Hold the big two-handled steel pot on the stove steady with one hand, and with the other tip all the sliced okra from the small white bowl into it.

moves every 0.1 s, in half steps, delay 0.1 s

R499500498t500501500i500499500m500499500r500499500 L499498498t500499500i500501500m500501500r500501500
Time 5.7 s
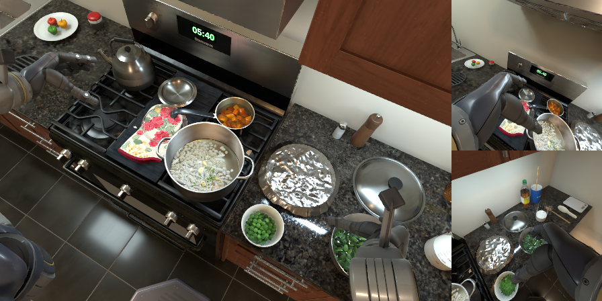C561 R566644293483582555598518502096t515488623i521606624m504606625r487607622l472604602e568639201 L424631367575563521525503403096t515512623i521394624m504394625r487393622l472396602e346661314

R499508498t500509501i500491501m500491500r500491500l500493504 L499508496502502499500t500491501i500509501m500509500r500509500l500507504
R498520501501498496500t500511501i500487501m500488500r500488500l500491505 L497522497504504501500t500489501i500513501m500512500r500512500l500509505
R497534503500494487500t500515501i500486501m500488500r500488500l501491504 L496538499509510503500t500485501i500514501m500512500r500512500l501509504
R496546506498488480500t500513500i500488500m500488500r500488500l501490504 L494548500516516503500t500487500i500512500m500512500r500512500l501510504
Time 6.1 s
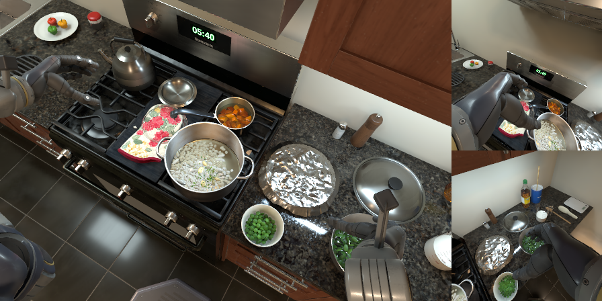C561 R566647293485582555599516504084t515497624i521595625m504597625r488597622l472597606e569641201 L424634367575563521523506403083t515503624i521405625m504403625r487403622l472403606e346664313

R492552507498484473500t500513500i500489500m500488500r500488500l500492503 L496552499522522503500t500487500i500511500m500512500r500512500l500508503
R490556508497484472500t500511500i500489500m500488500r500488500l500490502e499522485 L496552499527526504500t500494500i500504500m500511500r500511500l500510502e514592460
R489556506496484470500t500506500i500495500m500495500r500495500l500494500e497520484 L496552499527526506500t500495500i500504500m500505500r500505500l500506500e520590458
R487556504498482469500t500504500i500496500m500495500r500495500l500496500e497522486 L497554497527526506500t500497500m500499500r500503500l500504500e526584458
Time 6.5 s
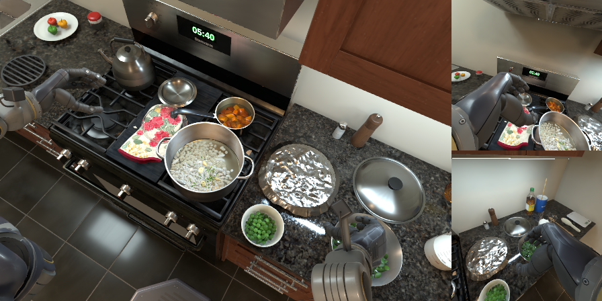C561 R565660295497586551598493517053t515513624i521580626m504582625r488582622l473584610e569647197 L423647367577561518503525403058t515490624i521416626m504418625r488417622l473416610e349687304

R483556506498482469500t500501500m500499500l500497500 L497554499527526504500t500490500i500506500m500500499r500501500e530576458
R481556506496482470500t500509499i500494499m500496499l500497500 L498554501527526504500t500498500i500501500m500502500
R477556506497482472500t500503500i500498500m500499500 L498554501525524506500t500493500i500504500m500505500
R472554505497482472500t500509499i500495500m500496500 L500554500525524506500t500504500i500499500m500501501
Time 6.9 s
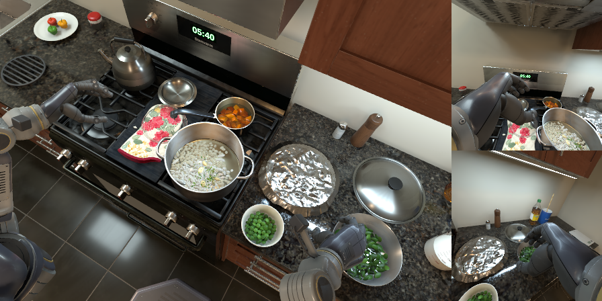C561 R561673297510587549591472530044t515519624i521576625m504579625r488579622l473581609e568653196 L423659368578561515484543411049t515484624i521420626m504419625r488418622l472416610e356703295

R470552504498484469500t500496500i500503500m500499500e503512508 L502554499527526506500i500499500e524528484
R465550503498482469500 L502554499527528506500m500499500e535536478
R461546502496482470500m500501500 L500554500527526506500e542534482
R458544501496482470500i500501500 L504554499527526506500e536526488
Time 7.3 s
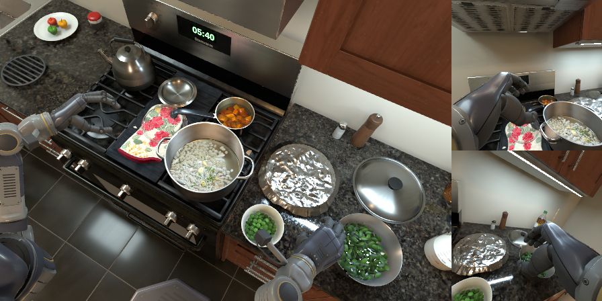C561 R555683298522584549579455542046t515516624i521578625m504578625r488579622l473581609e569654197 L424670368579560512468557425053t515487624i521419626m504419626r488418622l472416610e361709291

R456544500498482469500 L506554500527526506500e523520494
R451540499498482469500 L506552500527526506500
R447534499496484470500 L506552500527526506500
R447532499496484470500 L508552499527526506500
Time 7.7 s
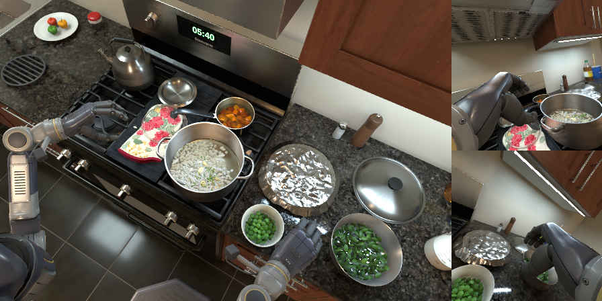C561 R546692299534579551561440552048t515515624i521578625m504578625r488579622l473581609e570658205 L425682368579561509453569445053t515487624i521419626m504419625r488418622l472416610e368714289

R436536498498486475500 L509552501525526506500
R421542497499490485500 L511552501525526506500
R415550497e466596589 L515552499527526506500
R419558497e449624557 L516550499527526504500
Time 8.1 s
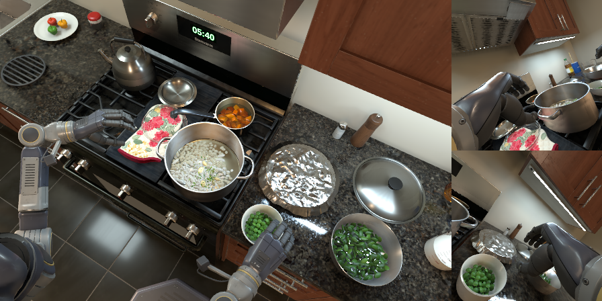C561 R531701299541574553546433558048t515515624i521578625m504578625r488579622l473581609e569668222 L427693368578563506441575470053t515487624i521419626m504419625r488418622l472416610e371715291

R437564500e446620514 L516548499525524504500
R463566502e455592479 L518544498523520505500
R484554501e471556470 L518536498516514503500
R496536501e485530473 L516526497507508502500
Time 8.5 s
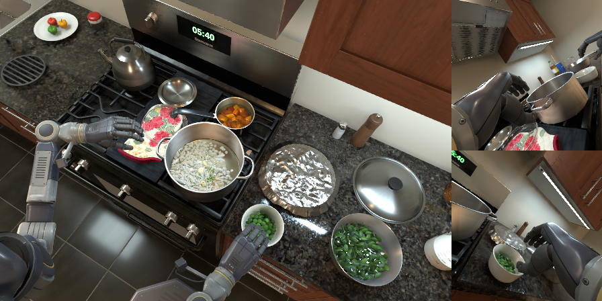C561 R519715300542574552546433558048t515515624i521578625m504578625r488579622l473581609e558692228 L431704369577564504437577494053t515487624i521419626m504419625r488418622l472416610e372714295

R502520499e494512483 L510516499
Re499502492
hold
R499498498
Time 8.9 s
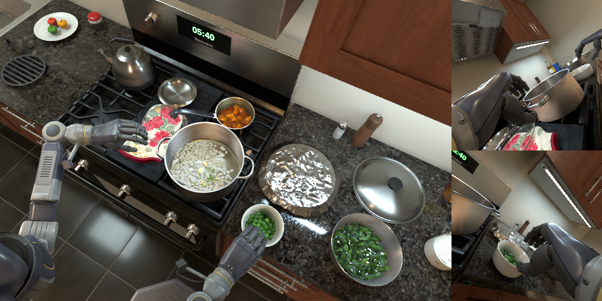C561 R519718300541574553546433558048t515515624i521578625m504578625r488579622l473581609e556696224 L433707369577564503436577497053t515487624i521419626m504419625r488418622l472416610e373714296

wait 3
R501498496 L501496496
hold
hold
R499500498t500501500m500499500r500499500l500499500 L501500497t500499500i500501500m500501500r500501500l500499500
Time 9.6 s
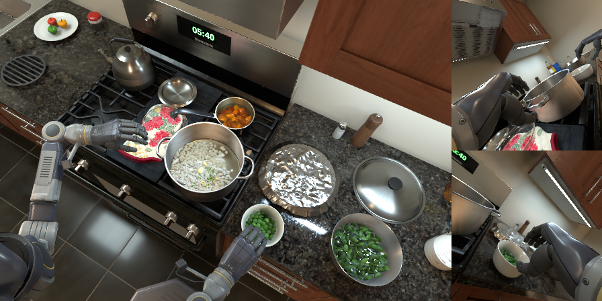C561 R519718300541574553546433558048t515515624i521578625m504578625r488579622l473581609e556695224 L433707368577564503436577497053t515487624i521419626m504419625r488418622l472416610e373714296

R502514499t500509500i500491500m500491500r500491500l500491500 L509508497t500495500i500505500m500505500r500505500l500504500
R504530501t500512500i500488500m500488500r500488500l500488500 L522516495l500504500
R508550504t500511500i500488500m500488500r500488500l500488500 L534528495t500495500i500505500m500505500r500505500
R510562505t500510500i500495500m500495500r500495500l500495500 L545536496t500496500i500506500m500505500r500505500l500503500
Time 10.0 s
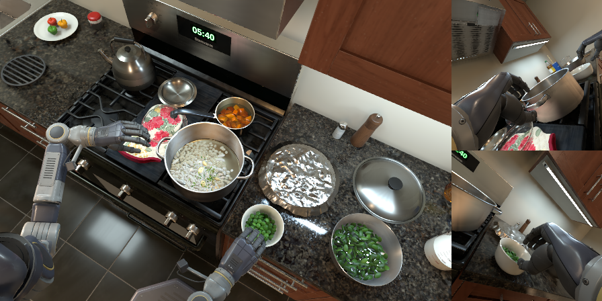C561 R520725301541574553546433558027t515525624i521568625m504567625r488568622l472570609e556696223 L437711368577564503436577497044t515483624i521424626m504424625r488423622l472420610e376715295

R508558506t500502500i500495500m500495500r500495500l500495500 L542534499t500496500i500506500m500505500r500505500l500503500
R506548504t500502500 L533526498t500496500i500506500m500505500r500505500l500503500e506502500
R503532501t500499500i500499500m500499500r500497500 L523516499503500501500t500496500i500506500m500505500r500505500l500504500
R502518499t500505499i500498499m500499499 L512510498t500496500i500506500m500505500r500505500l500504500
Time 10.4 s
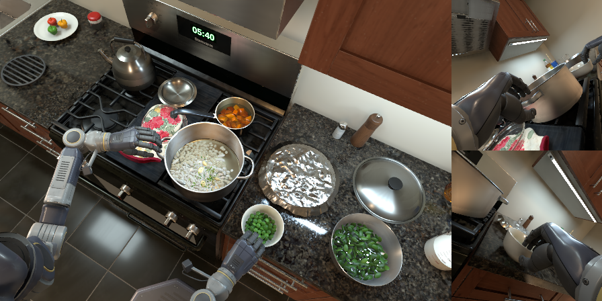C561 R521735302541574553546433558019t515529624i521563625m504563625r488564622l472565609e555698223 L445717368576564503436577497032t515478625i521431626m504430625r488429622l472424610e378716295

Rt500502500i500499500m500499500 Lt500496500i500506500m500505500r500505500l500504500
Rt500502500i500498500 Lt500495500i500506500m500505500r500505500l500504500
Rt500504499i500497500m500498500 Lt500495500i500506500m500505500r500505500l500505500
Rt500505498i500496499 Lt500495500i500501500m500505500r500505500l500505500
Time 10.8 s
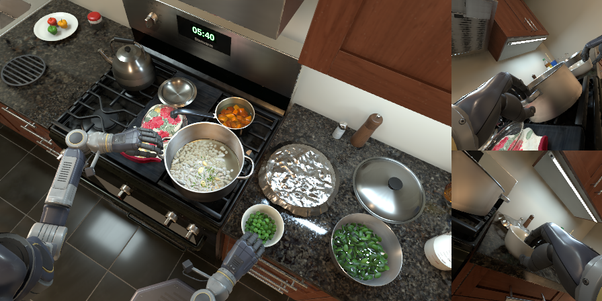C561 R521736302541574553546433558016t515531624i521562625m504562625r488563622l472566609e555698223 L446717368576564504436577497023t515474625i521436626m504435625r488435622l472428610e378716295

Rt500505499 Lt500495500i500500499m500505500r500505500l500506500
R500502500500500500500t500497501i500502500m500501500 Lt499495500m500505500r500505500l500506500
Rt500496502i500503501 Lt499495500m500505500r500500499l501506500
Ri500503501l500498500 Lt500495500m500505500r500500499l501506500
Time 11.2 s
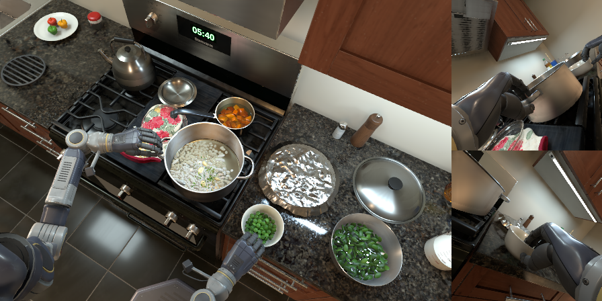C561 R522736302542574553546433558014t515533624i521561625m504562625r488563622l472566609e554698223 L446717368576564504436577498013t515467625i521436625m504442626r487438622l472436610e378716295

Rt500501501i500499501m500497501r500496500l500499500 Lt500495500m500506500l500506500
Rt500505500i500496500m500496500r500495500 Lt500497499i500502500m500501499l500505500
Ri500495500m500495500r500494500 Lt501492497i500505499m500502498r500502500
Rt500505500i500494500m500494500r500500499 Lt501487495i500508498m500503497r500502499
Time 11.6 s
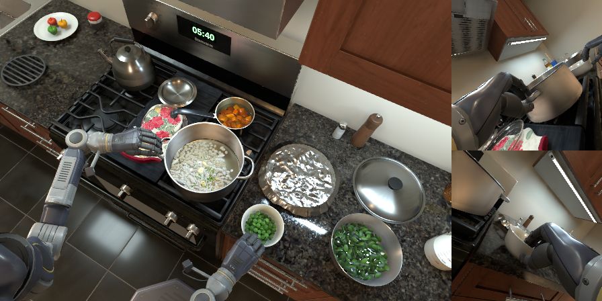C561 R522736302542574553546433558010t515535624i521559625m504559625r487561622l472566609e554698223 L446718368576564504436576497010t515465625i521436626m504443626r487437622l472442610e378716295

Rt500504500i500495500m500495500r500500499 Lt501487495r500503499
Rt500499500i500498500m500495500 Lt501487496i500508498m500505498l500501500
Rt500504498i500496498m500499499
Rt502516494i499490496m500497498r500497499l501498500 Lt500489497i499506498m500504498
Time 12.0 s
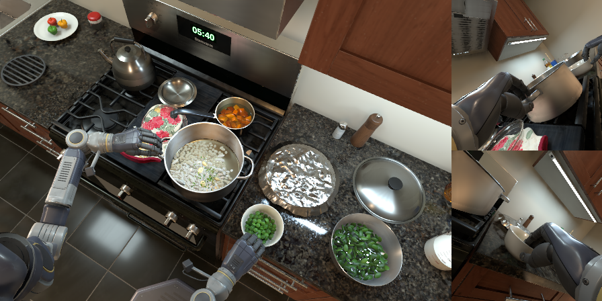C561 R522736302542574553546433558004t515536624i521556626m504554626r487561622l472566609e554698223 L446718368576564504436576497008t515464624i521438625m504444625r487438621l472444610e378716295

Rt503527488i499485494m500494496r500496499 Lt500491497i499505498r500502500
Rt504530486i499484493m500492496r501495498l501497499
Li500504499m500503499
Rt503528487
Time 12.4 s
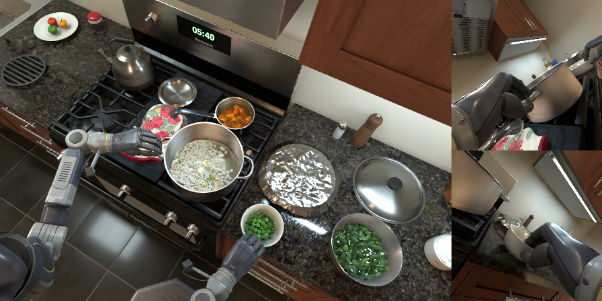C561 R522736302542574552546433558000t516539624i521554625m503553625r488560621l472565609e554698223 L446718368576565504436576497008t515465624i520438625m504444625r487438622l472444610e378716295

hold
R500492500r500497499l500498500
R500482500
R500460500
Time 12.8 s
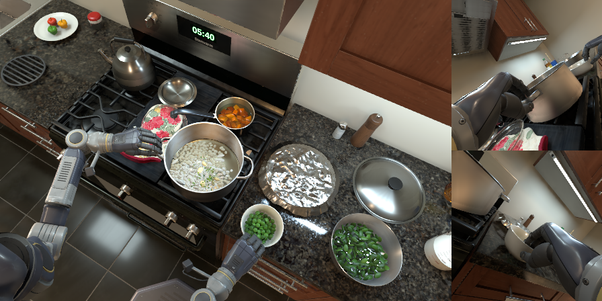C561 R522736302541575552546434559000t516539624i522554625m503553625r488560621l472565609e555698223 L446718368576564504436576497008t515465624i520438625m503444626r487438622l472444610e378717295

R498438501502498499500
R498418507502494499500e519472506
R498406513502488499500e526460508
R498402526502478499500e534446501
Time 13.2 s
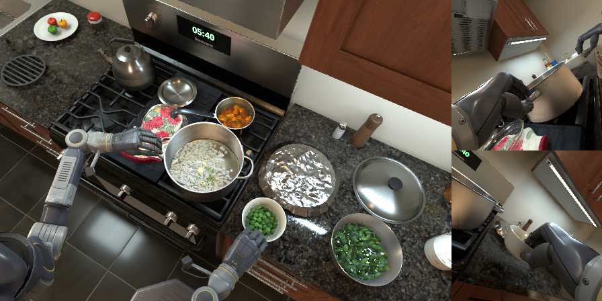C561 R521719304538575554544434561000t516539624i522554625m503553625r488560621l472564609e559692223 L446718368576564504436576497008t515465624i520438625m503444626r487438622l472444610e378717295

R497406537501470497500e539432496
R494414544501466496500e535424499
R492428551501466496500e530422503
R490444554500468487500e523428513
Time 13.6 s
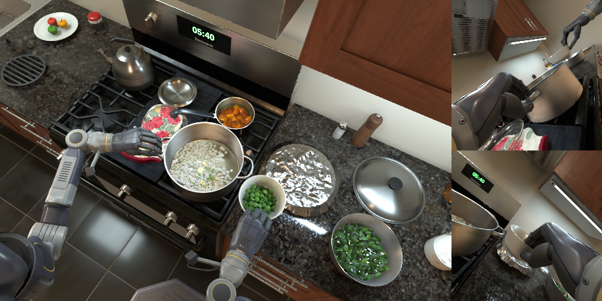C561 R520703313528575560529434569000t516539624i522554625m503553625r488560621l472564609e565681223 L446718368576565504436576497008t515465624i520438625m503444626r487438622l472444610e378717295

R492460551497474478500e516434528
R490472547495478472500e507442540
R492478545496480470500e502446539
R491484543496482470500t502528487l501498500e495450544
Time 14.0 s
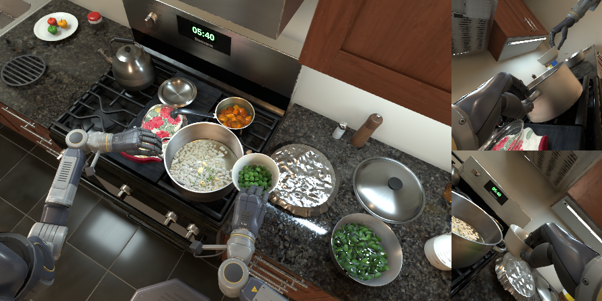C561 R518695326529573562501435576000t516539624i522554625m503553625r488560621l472564609e569663231 L446718368576564504436576497008t515465624i520438625m503444626r487438622l472444610e378717295

R490488541498484467500e492458545 Lt499491497m501503498r500503499
R489490544498486467500e489462548
R490494547499486466500e483466550
R490496552501488470500e481474551
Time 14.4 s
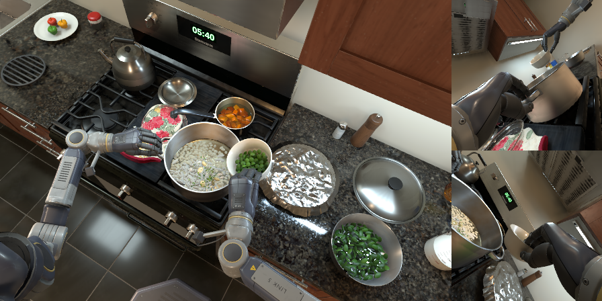C561 R517693335538568563480440577000t516539624i522554625m503553625r488560621l472564609e567655238 L446718368576564504436576497008t515465624i520438625m504444625r487438622l472444610e378717295

R489500554500490475500e478484549
R489502544501494485500e482492540
R495500529502498493500
R497498511
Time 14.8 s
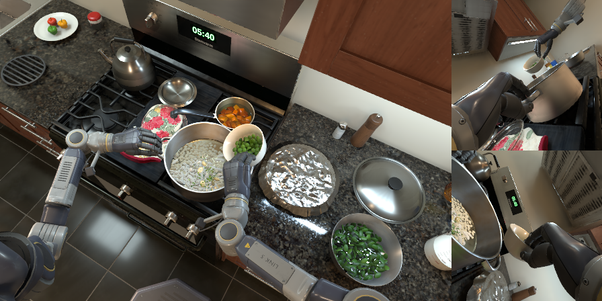C561 R515694347544562565466445576000t516539624i522554625m503553625r488560622l472564609e563651249 L446718368576564503436576497008t515465624i520438625m504444625r487438622l472444610e378717295

hold
hold
R501498496504500499500
hold
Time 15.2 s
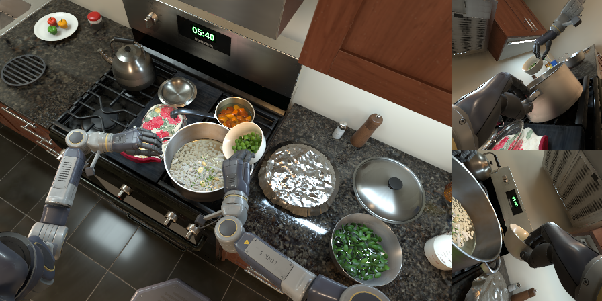C561 R515693348544562565465445576000t516539624i522554625m503553625r488560622l472564609e562650250 L446718368576564504436576497008t515465624i520438625m504444625r487438622l472444610e378717295

hold
hold
R499496496t501528487m502492496r500495498l500498500
hold
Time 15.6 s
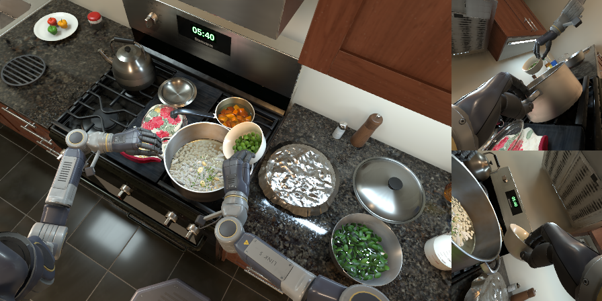C561 R515694348544562565465445576000t516539624i522554625m504553625r488560622l472564609e563651250 L446718368576564503436576497008t515465624i520438625m504444625r487438622l472444610e378717295

hold
R498496501502500493500
R495496504501500485500i498486494m499493496l501497499
R492498509501500477500
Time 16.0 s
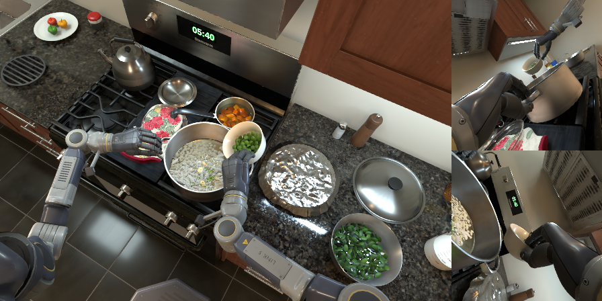C561 R515693348546560565463446576000t516539624i522554625m505553625r487560622l472563609e562651251 L446718368576564504436576497008t515465624i520438625m504444625r487438622l472444610e378717295

R489498512502500468500
R487496513502500461500e470476544
R487496511501500460500
R489496510500500462500
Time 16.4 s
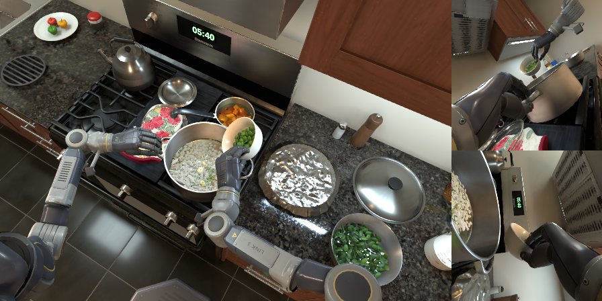C561 R513693352560547565451457576000t516539624i521554625m504553625r487560622l472562609e557647259 L446718368576565504436576497008t515465624i520438625m504444625r487438622l472444610e378717295

R488498508500500462500
R488496508502500461500i499487495m501492495r501494498l501500500
R487496506502500461500e463486535
R489496506500502462500e463484533
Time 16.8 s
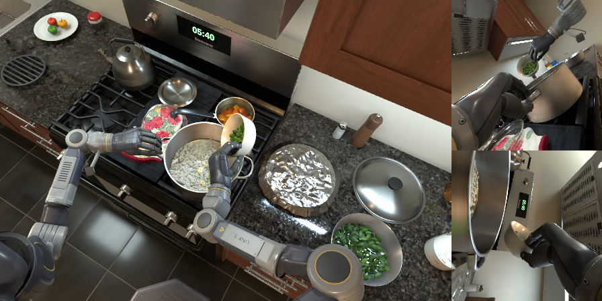C561 R511692354572526565440476576000t515539624i522553625m504554625r488561622l473562609e549643269 L446718368576564503436576497008t515465624i520438625m504444625r487438622l472444610e378717295

R487496504500502462500e464488531
R487496504500500462500
R488496502500500462500
R489496499500500462500t504529486i498486494m501492496r500495498
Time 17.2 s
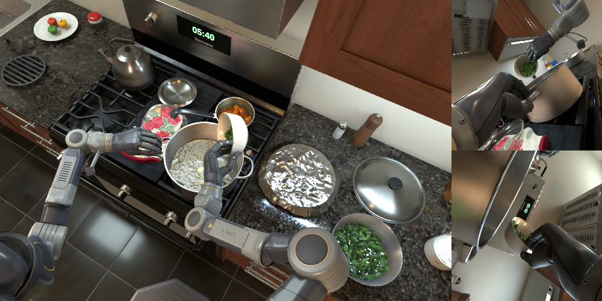C561 R508691356576508564436493577000t515539624i522552625m504554625r488561622l473562609e543641273 L446718368576564503436576497008t515465624i520438625m504444625r487438622l472444610e378717295

R487496500500500462500e484514514
R487494500503500463500e487522513
R489496497503500463500e494526508
R488494496500500462500e494524506
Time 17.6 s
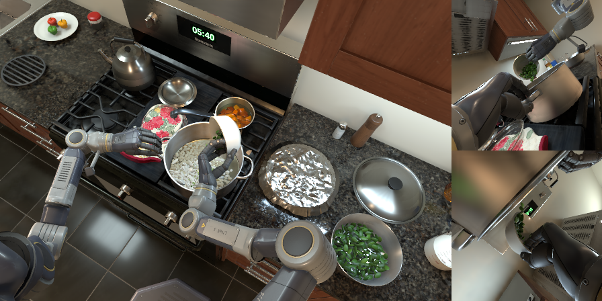C561 R505690357576486564437512577000t515539624i520551624m505554625r488562622l473562609e538643277 L446718368576565503436576497008t515465624i520438625m504444625r487438622l472444610e378717295

R487496494500500462500e494524506
R487492494503500463500e494518506
R487494494501500464500e499524503
R487494492500500462500e495520504
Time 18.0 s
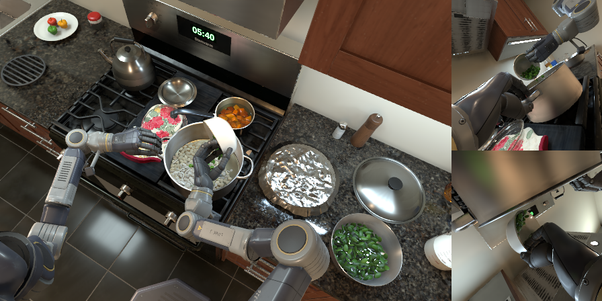C561 R502688356568466564443530577000t515539624i520551624m505554625r488562622l473562609e537648279 L445718368576564503436576497008t515465624i520438625m504444625r487438622l472444610e378717295

R489492491500500462500e499520503
R488490489500500462500e499512503
R487492487500500462500e495506504
R485490488500500462500e498510501
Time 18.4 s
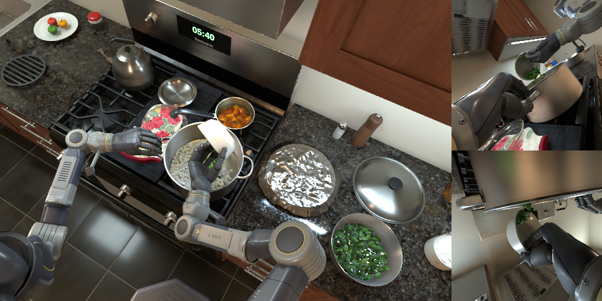C561 R499687355556448565455547576000t515538624i520551624m505554625r487561622l473561609e536652279 L446718368576564504436576497008t515465624i520438625m504444625r487438622l472444610e378717295

R487490487501500464500e500510500
R489490487501500466500e505514496
R489492487501500470500e500506500
R492494488501500478500e500500500 Lt499492498i500505499m500502500r501503499
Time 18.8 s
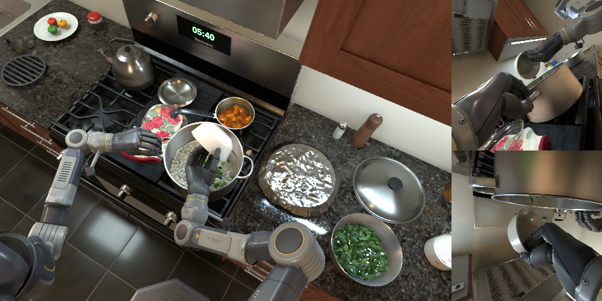C561 R495685353540436565469558576000t515538624i520551624m505554625r487560622l473561609e537654279 L445718368576564503436576497008t515465624i520438625m504445625r487438622l472444610e378717295

R493494492501500485500e505508496
Le501498502
hold
hold
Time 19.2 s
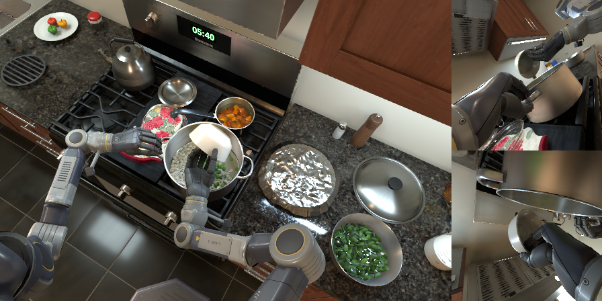C561 R494684352534433566475561575000t515538624i520551624m505554625r488560622l473561609e537655278 L445718368576564504436577497008t514465624i520439625m504445626r488438622l472444610e378717295

hold
hold
hold
R515492489502500506500t503530485i499486493m500492496r500498499
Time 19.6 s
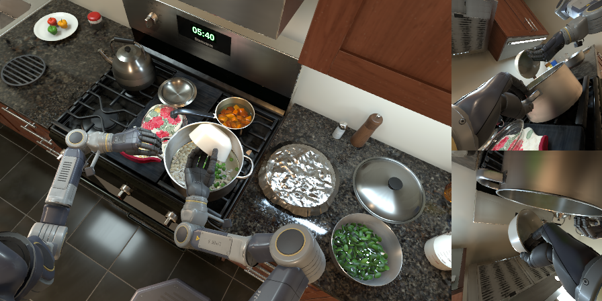C561 R494684352534433566474560575000t515538624i520551624m505554625r488560622l473561609e537655278 L445718368576564503436576497008t514465624i520439625m504445626r488438622l472444610e378717295

R530486482503502516500
R538484475506506536500e529502480
R539486470506508555500
R535488465509510565500
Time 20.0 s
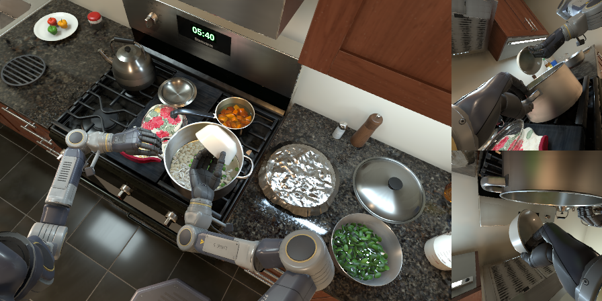C561 R500682348548439563465553577000t513538624i517551624m504553625r487559621l472562609e542655275 L446718368576564504436576497008t514465624i520439625m504445626r488438622l472444610e378717295

R532490464510512568500
R530490463510514568500
R527492461510516568500e517542475
R525496462512516568500t506531485r500499500l499499500e511546475
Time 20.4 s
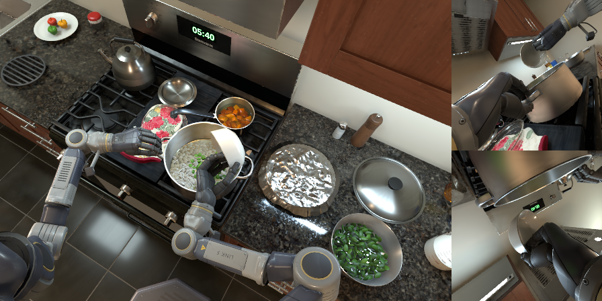C561 R508681340578469554452526584000t513538624i517551624m504553625r487560621l473562609e548664269 L446718368576564503436576497008t514465624i520439625m504445626r488438622l472444610e378716295

R523500463514518567500e508550474 L501498497
R523502461513520565500
R522504459513520565500
R522508459516520566500 Lt500491497m500502498r500502499
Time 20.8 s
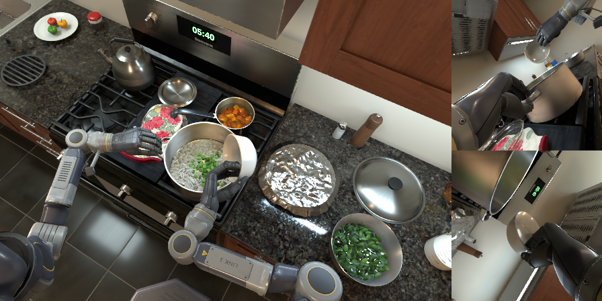C561 R514684331591514539462491592000t513539624i517551624m504554625r487561622l472561609e550677261 L446718368576564503436576497008t514465624i520439625m504445626r488438622l472444610e378716295

R521510461518520566500e503556463
R521512461519520563500e501552460
R521514461519518563500e498558450
R519518462521518565500e495562441
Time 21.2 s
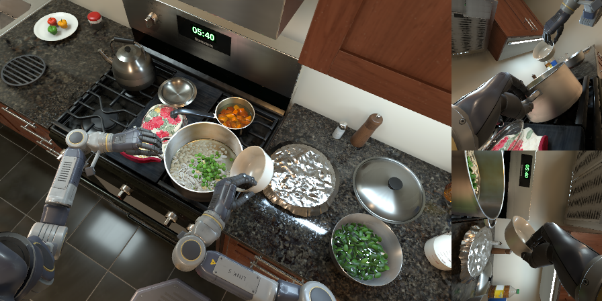C561 R518689322579553531487465593000t513539624i517552624m504554625r487562622l472561609e550690251 L446718368576564503436576497008t515465624i520439625m504444625r488438621l472444610e378717295

R519522462523518564500t507530486i502484493r500496499l501499500e491562434
R519526462525518561500e487564422
R518536460524518559500e480566408
R518558452521522546500t503529486i495486494r500495498e471562394
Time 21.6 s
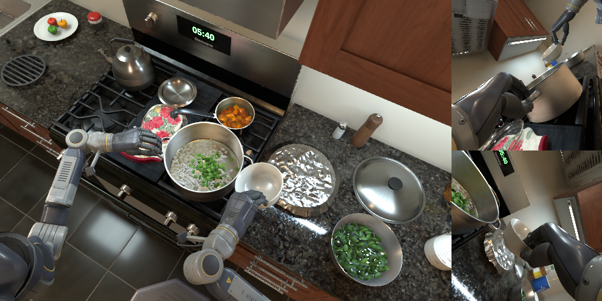C561 R521695316555577533516451586000t517539624i526552625m504554625r487562623l473560609e548701239 L446718368576564503436576497008t515465624i520439625m504444625r488438621l472444610e378717295

R517582444516526530500e467548389
R510598448509524516500e479528406
R505606458504518505500i494485493e497504434
R503600470500510500500i495484492
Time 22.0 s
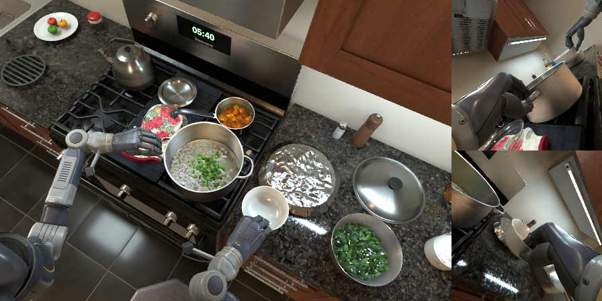C561 R523714305544583533541449575000t517539624i525553626m504554625r487561622l473560609e542711217 L446718368576564503436576497008t515465624i520439625m504445625r488438621l472444610e378717295

R499588479
R497572486i497482491
R499554490499500498500t500530485i492485492
R498534494
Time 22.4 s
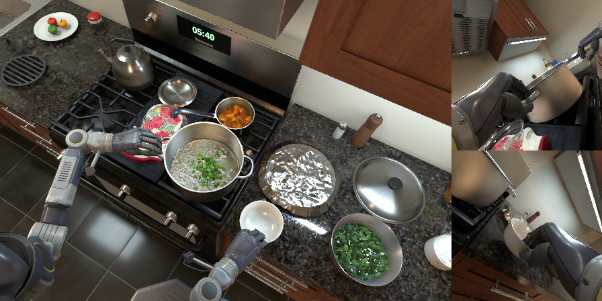C561 R523734301546583531543449575000t517539624i522553625m504554625r487561622l473560609e544709209 L446718368576564503436576497008t515465624i520439625m504445625r488438621l472444610e378717295

R499520496t502529486i497482492r501496499
R499508496
R499502496
Ri498480491m500491496r500498500
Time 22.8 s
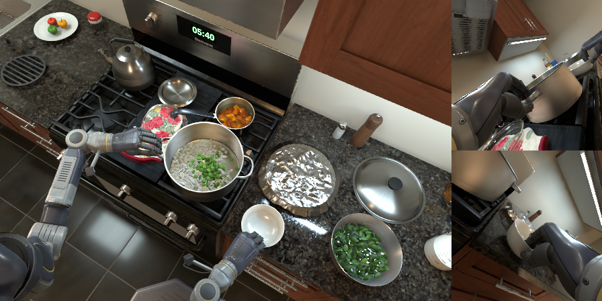C561 R523736301546583531542449575000t516540624i521554626m504554625r487559622l473560609e544709209 L446718368576564503436576497008t515465624i520439625m504445625r488438621l472444610e378717295

hold
R502502499t501521491i498485493m500494497r500499500 Lt500494499i500503499r500501500
R499502498t500508497i499495498m501498499 Lt500498500i500501500m500501500
Rt500499500i500501500m501501500r500501500l500501500 L497496499t500501500i500499500m500499500r500499500l500499500
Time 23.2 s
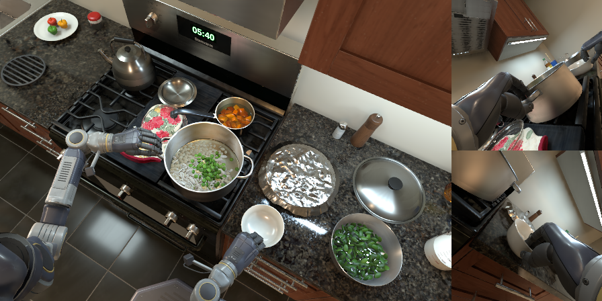C561 R523737301546583531542449575000t516540624i521554626m503554625r487559622l473560609e544709209 L446718368576564503436576497009t515465624i520439625m504444625r488438622l472444610e378717295

R499500496t500498500i501502500m500502500r500503500l500502500 L497494497t500502500i500498500m500498500r500498500l500497500
R499498496t500497500i501503500m500503500r500504500l500504500 L495494497t500503500i500497500m500496500r500496500l500496500
R499496496t500496500i501504500m500504500r500505500l500505500 L489490497t500504500i500495500m500496500r500495500l500495500
R498494494t500488500i500513499m501509499r500511500l500510500 L484486497t500511500i500489500m500486500r500490500l499485500
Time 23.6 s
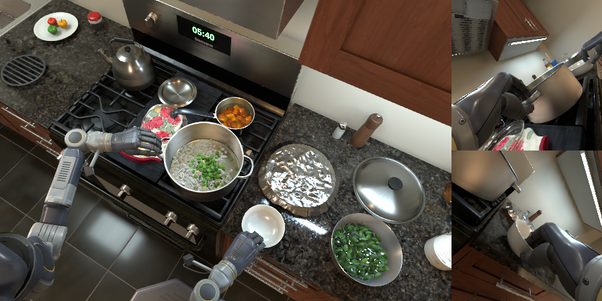C561 R523736301546583531542449575005t516537624i522558626m504557626r487562622l473563609e544709209 L445717368576564503436576497015t515468625i520436626m504441625r488435622l472441610e378717295

R498490494t500480501i500521499m500520500r500518500l499516501 L480480496t500519500i500482500m500480500r500484500l500479500
R498484494t499474500i499523499m500522500r500523500l500522501 L475476496t500525500i500476500m500477500r500478500l500473499
R495470491505500503500t499477500i499522500m500523500l500520499 L471472495i500484499l501483499
R492454488511500503500i499513500m500515500r500512499l501510498 L467468496t500510500i501492500m500488500
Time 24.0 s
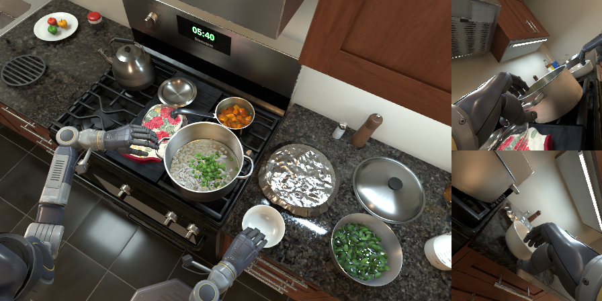C561 R522734300546583531542449574048t515515624i521580625m504577626r487583622l472585610e544709209 L440712368576564504436576497058t515490625i520414626m504419626r487416622l472415610e376716295

R489440480516500503500m500509500r500504499l500504499 L463460495l501498500
R485430473518500504500t500497500 L460454494
R480426466520500504500 L458450495l500499500
R478426465520502504500l500502499 L456446495l500498499e472480509
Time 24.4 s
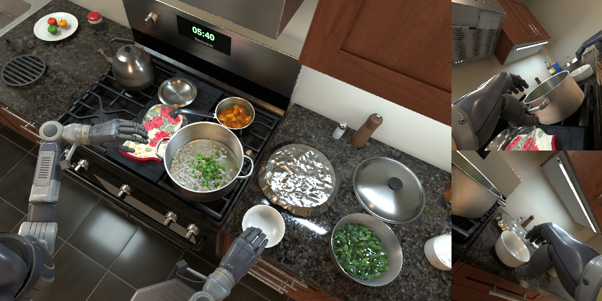C561 R519720296543580542544441568070t515504624i521589625m504589626r487590621l472590609e546707208 L432704367576564504436576497070t515496625i521410626m504411626r487410622l473410609e373714296

R478434465520502504500 L460448494
R479448467516500503500 L469458496
R484466476509500501500 L480470496
R491480486504500501500 L489480497
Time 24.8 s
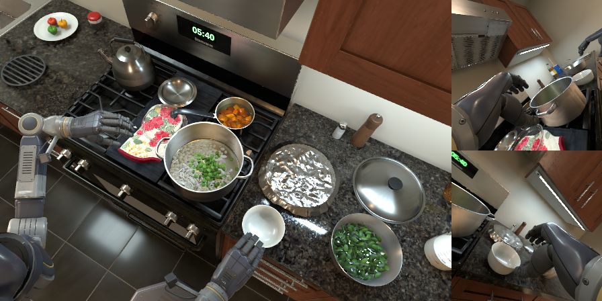C561 R514707290541575552546434559071t515504624i521590625m504589626r487590621l473588609e546707209 L424694367576564504436576497070t515496625i521410626m504411626r487410622l473412609e368710298

R496490493
L499496498
hold
hold
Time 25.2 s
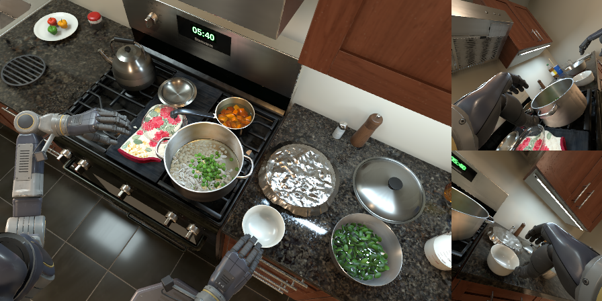C561 R513705289541574553546433558071t515504624i521590625m504589626r487590621l473588609e546708210 L423692367576564504436576497070t515496625i521410626m504411626r487410622l473412609e367709299

hold
hold
hold
hold
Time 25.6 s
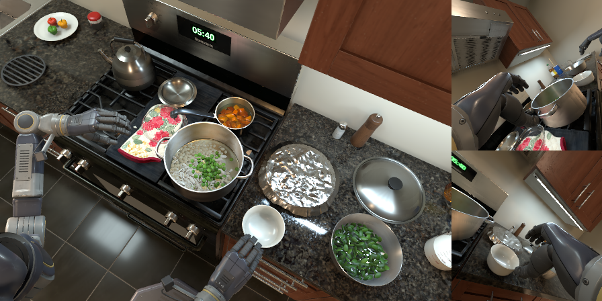C561 R513705289542574553546433558071t515504624i521590625m504589626r487590621l473588609e546708210 L423692367576564504436576497070t515496625i521410626m504411626r487410622l473412609e367709299

hold
hold
hold
hold
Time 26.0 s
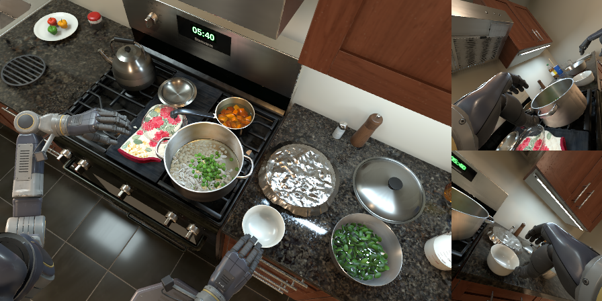C561 R513705289542574553546433558071t515504624i521590625m504589626r487590621l473588609e546708210 L423692367576564504436576497070t515496625i521410626m504411626r487410622l473412609e367709298

done
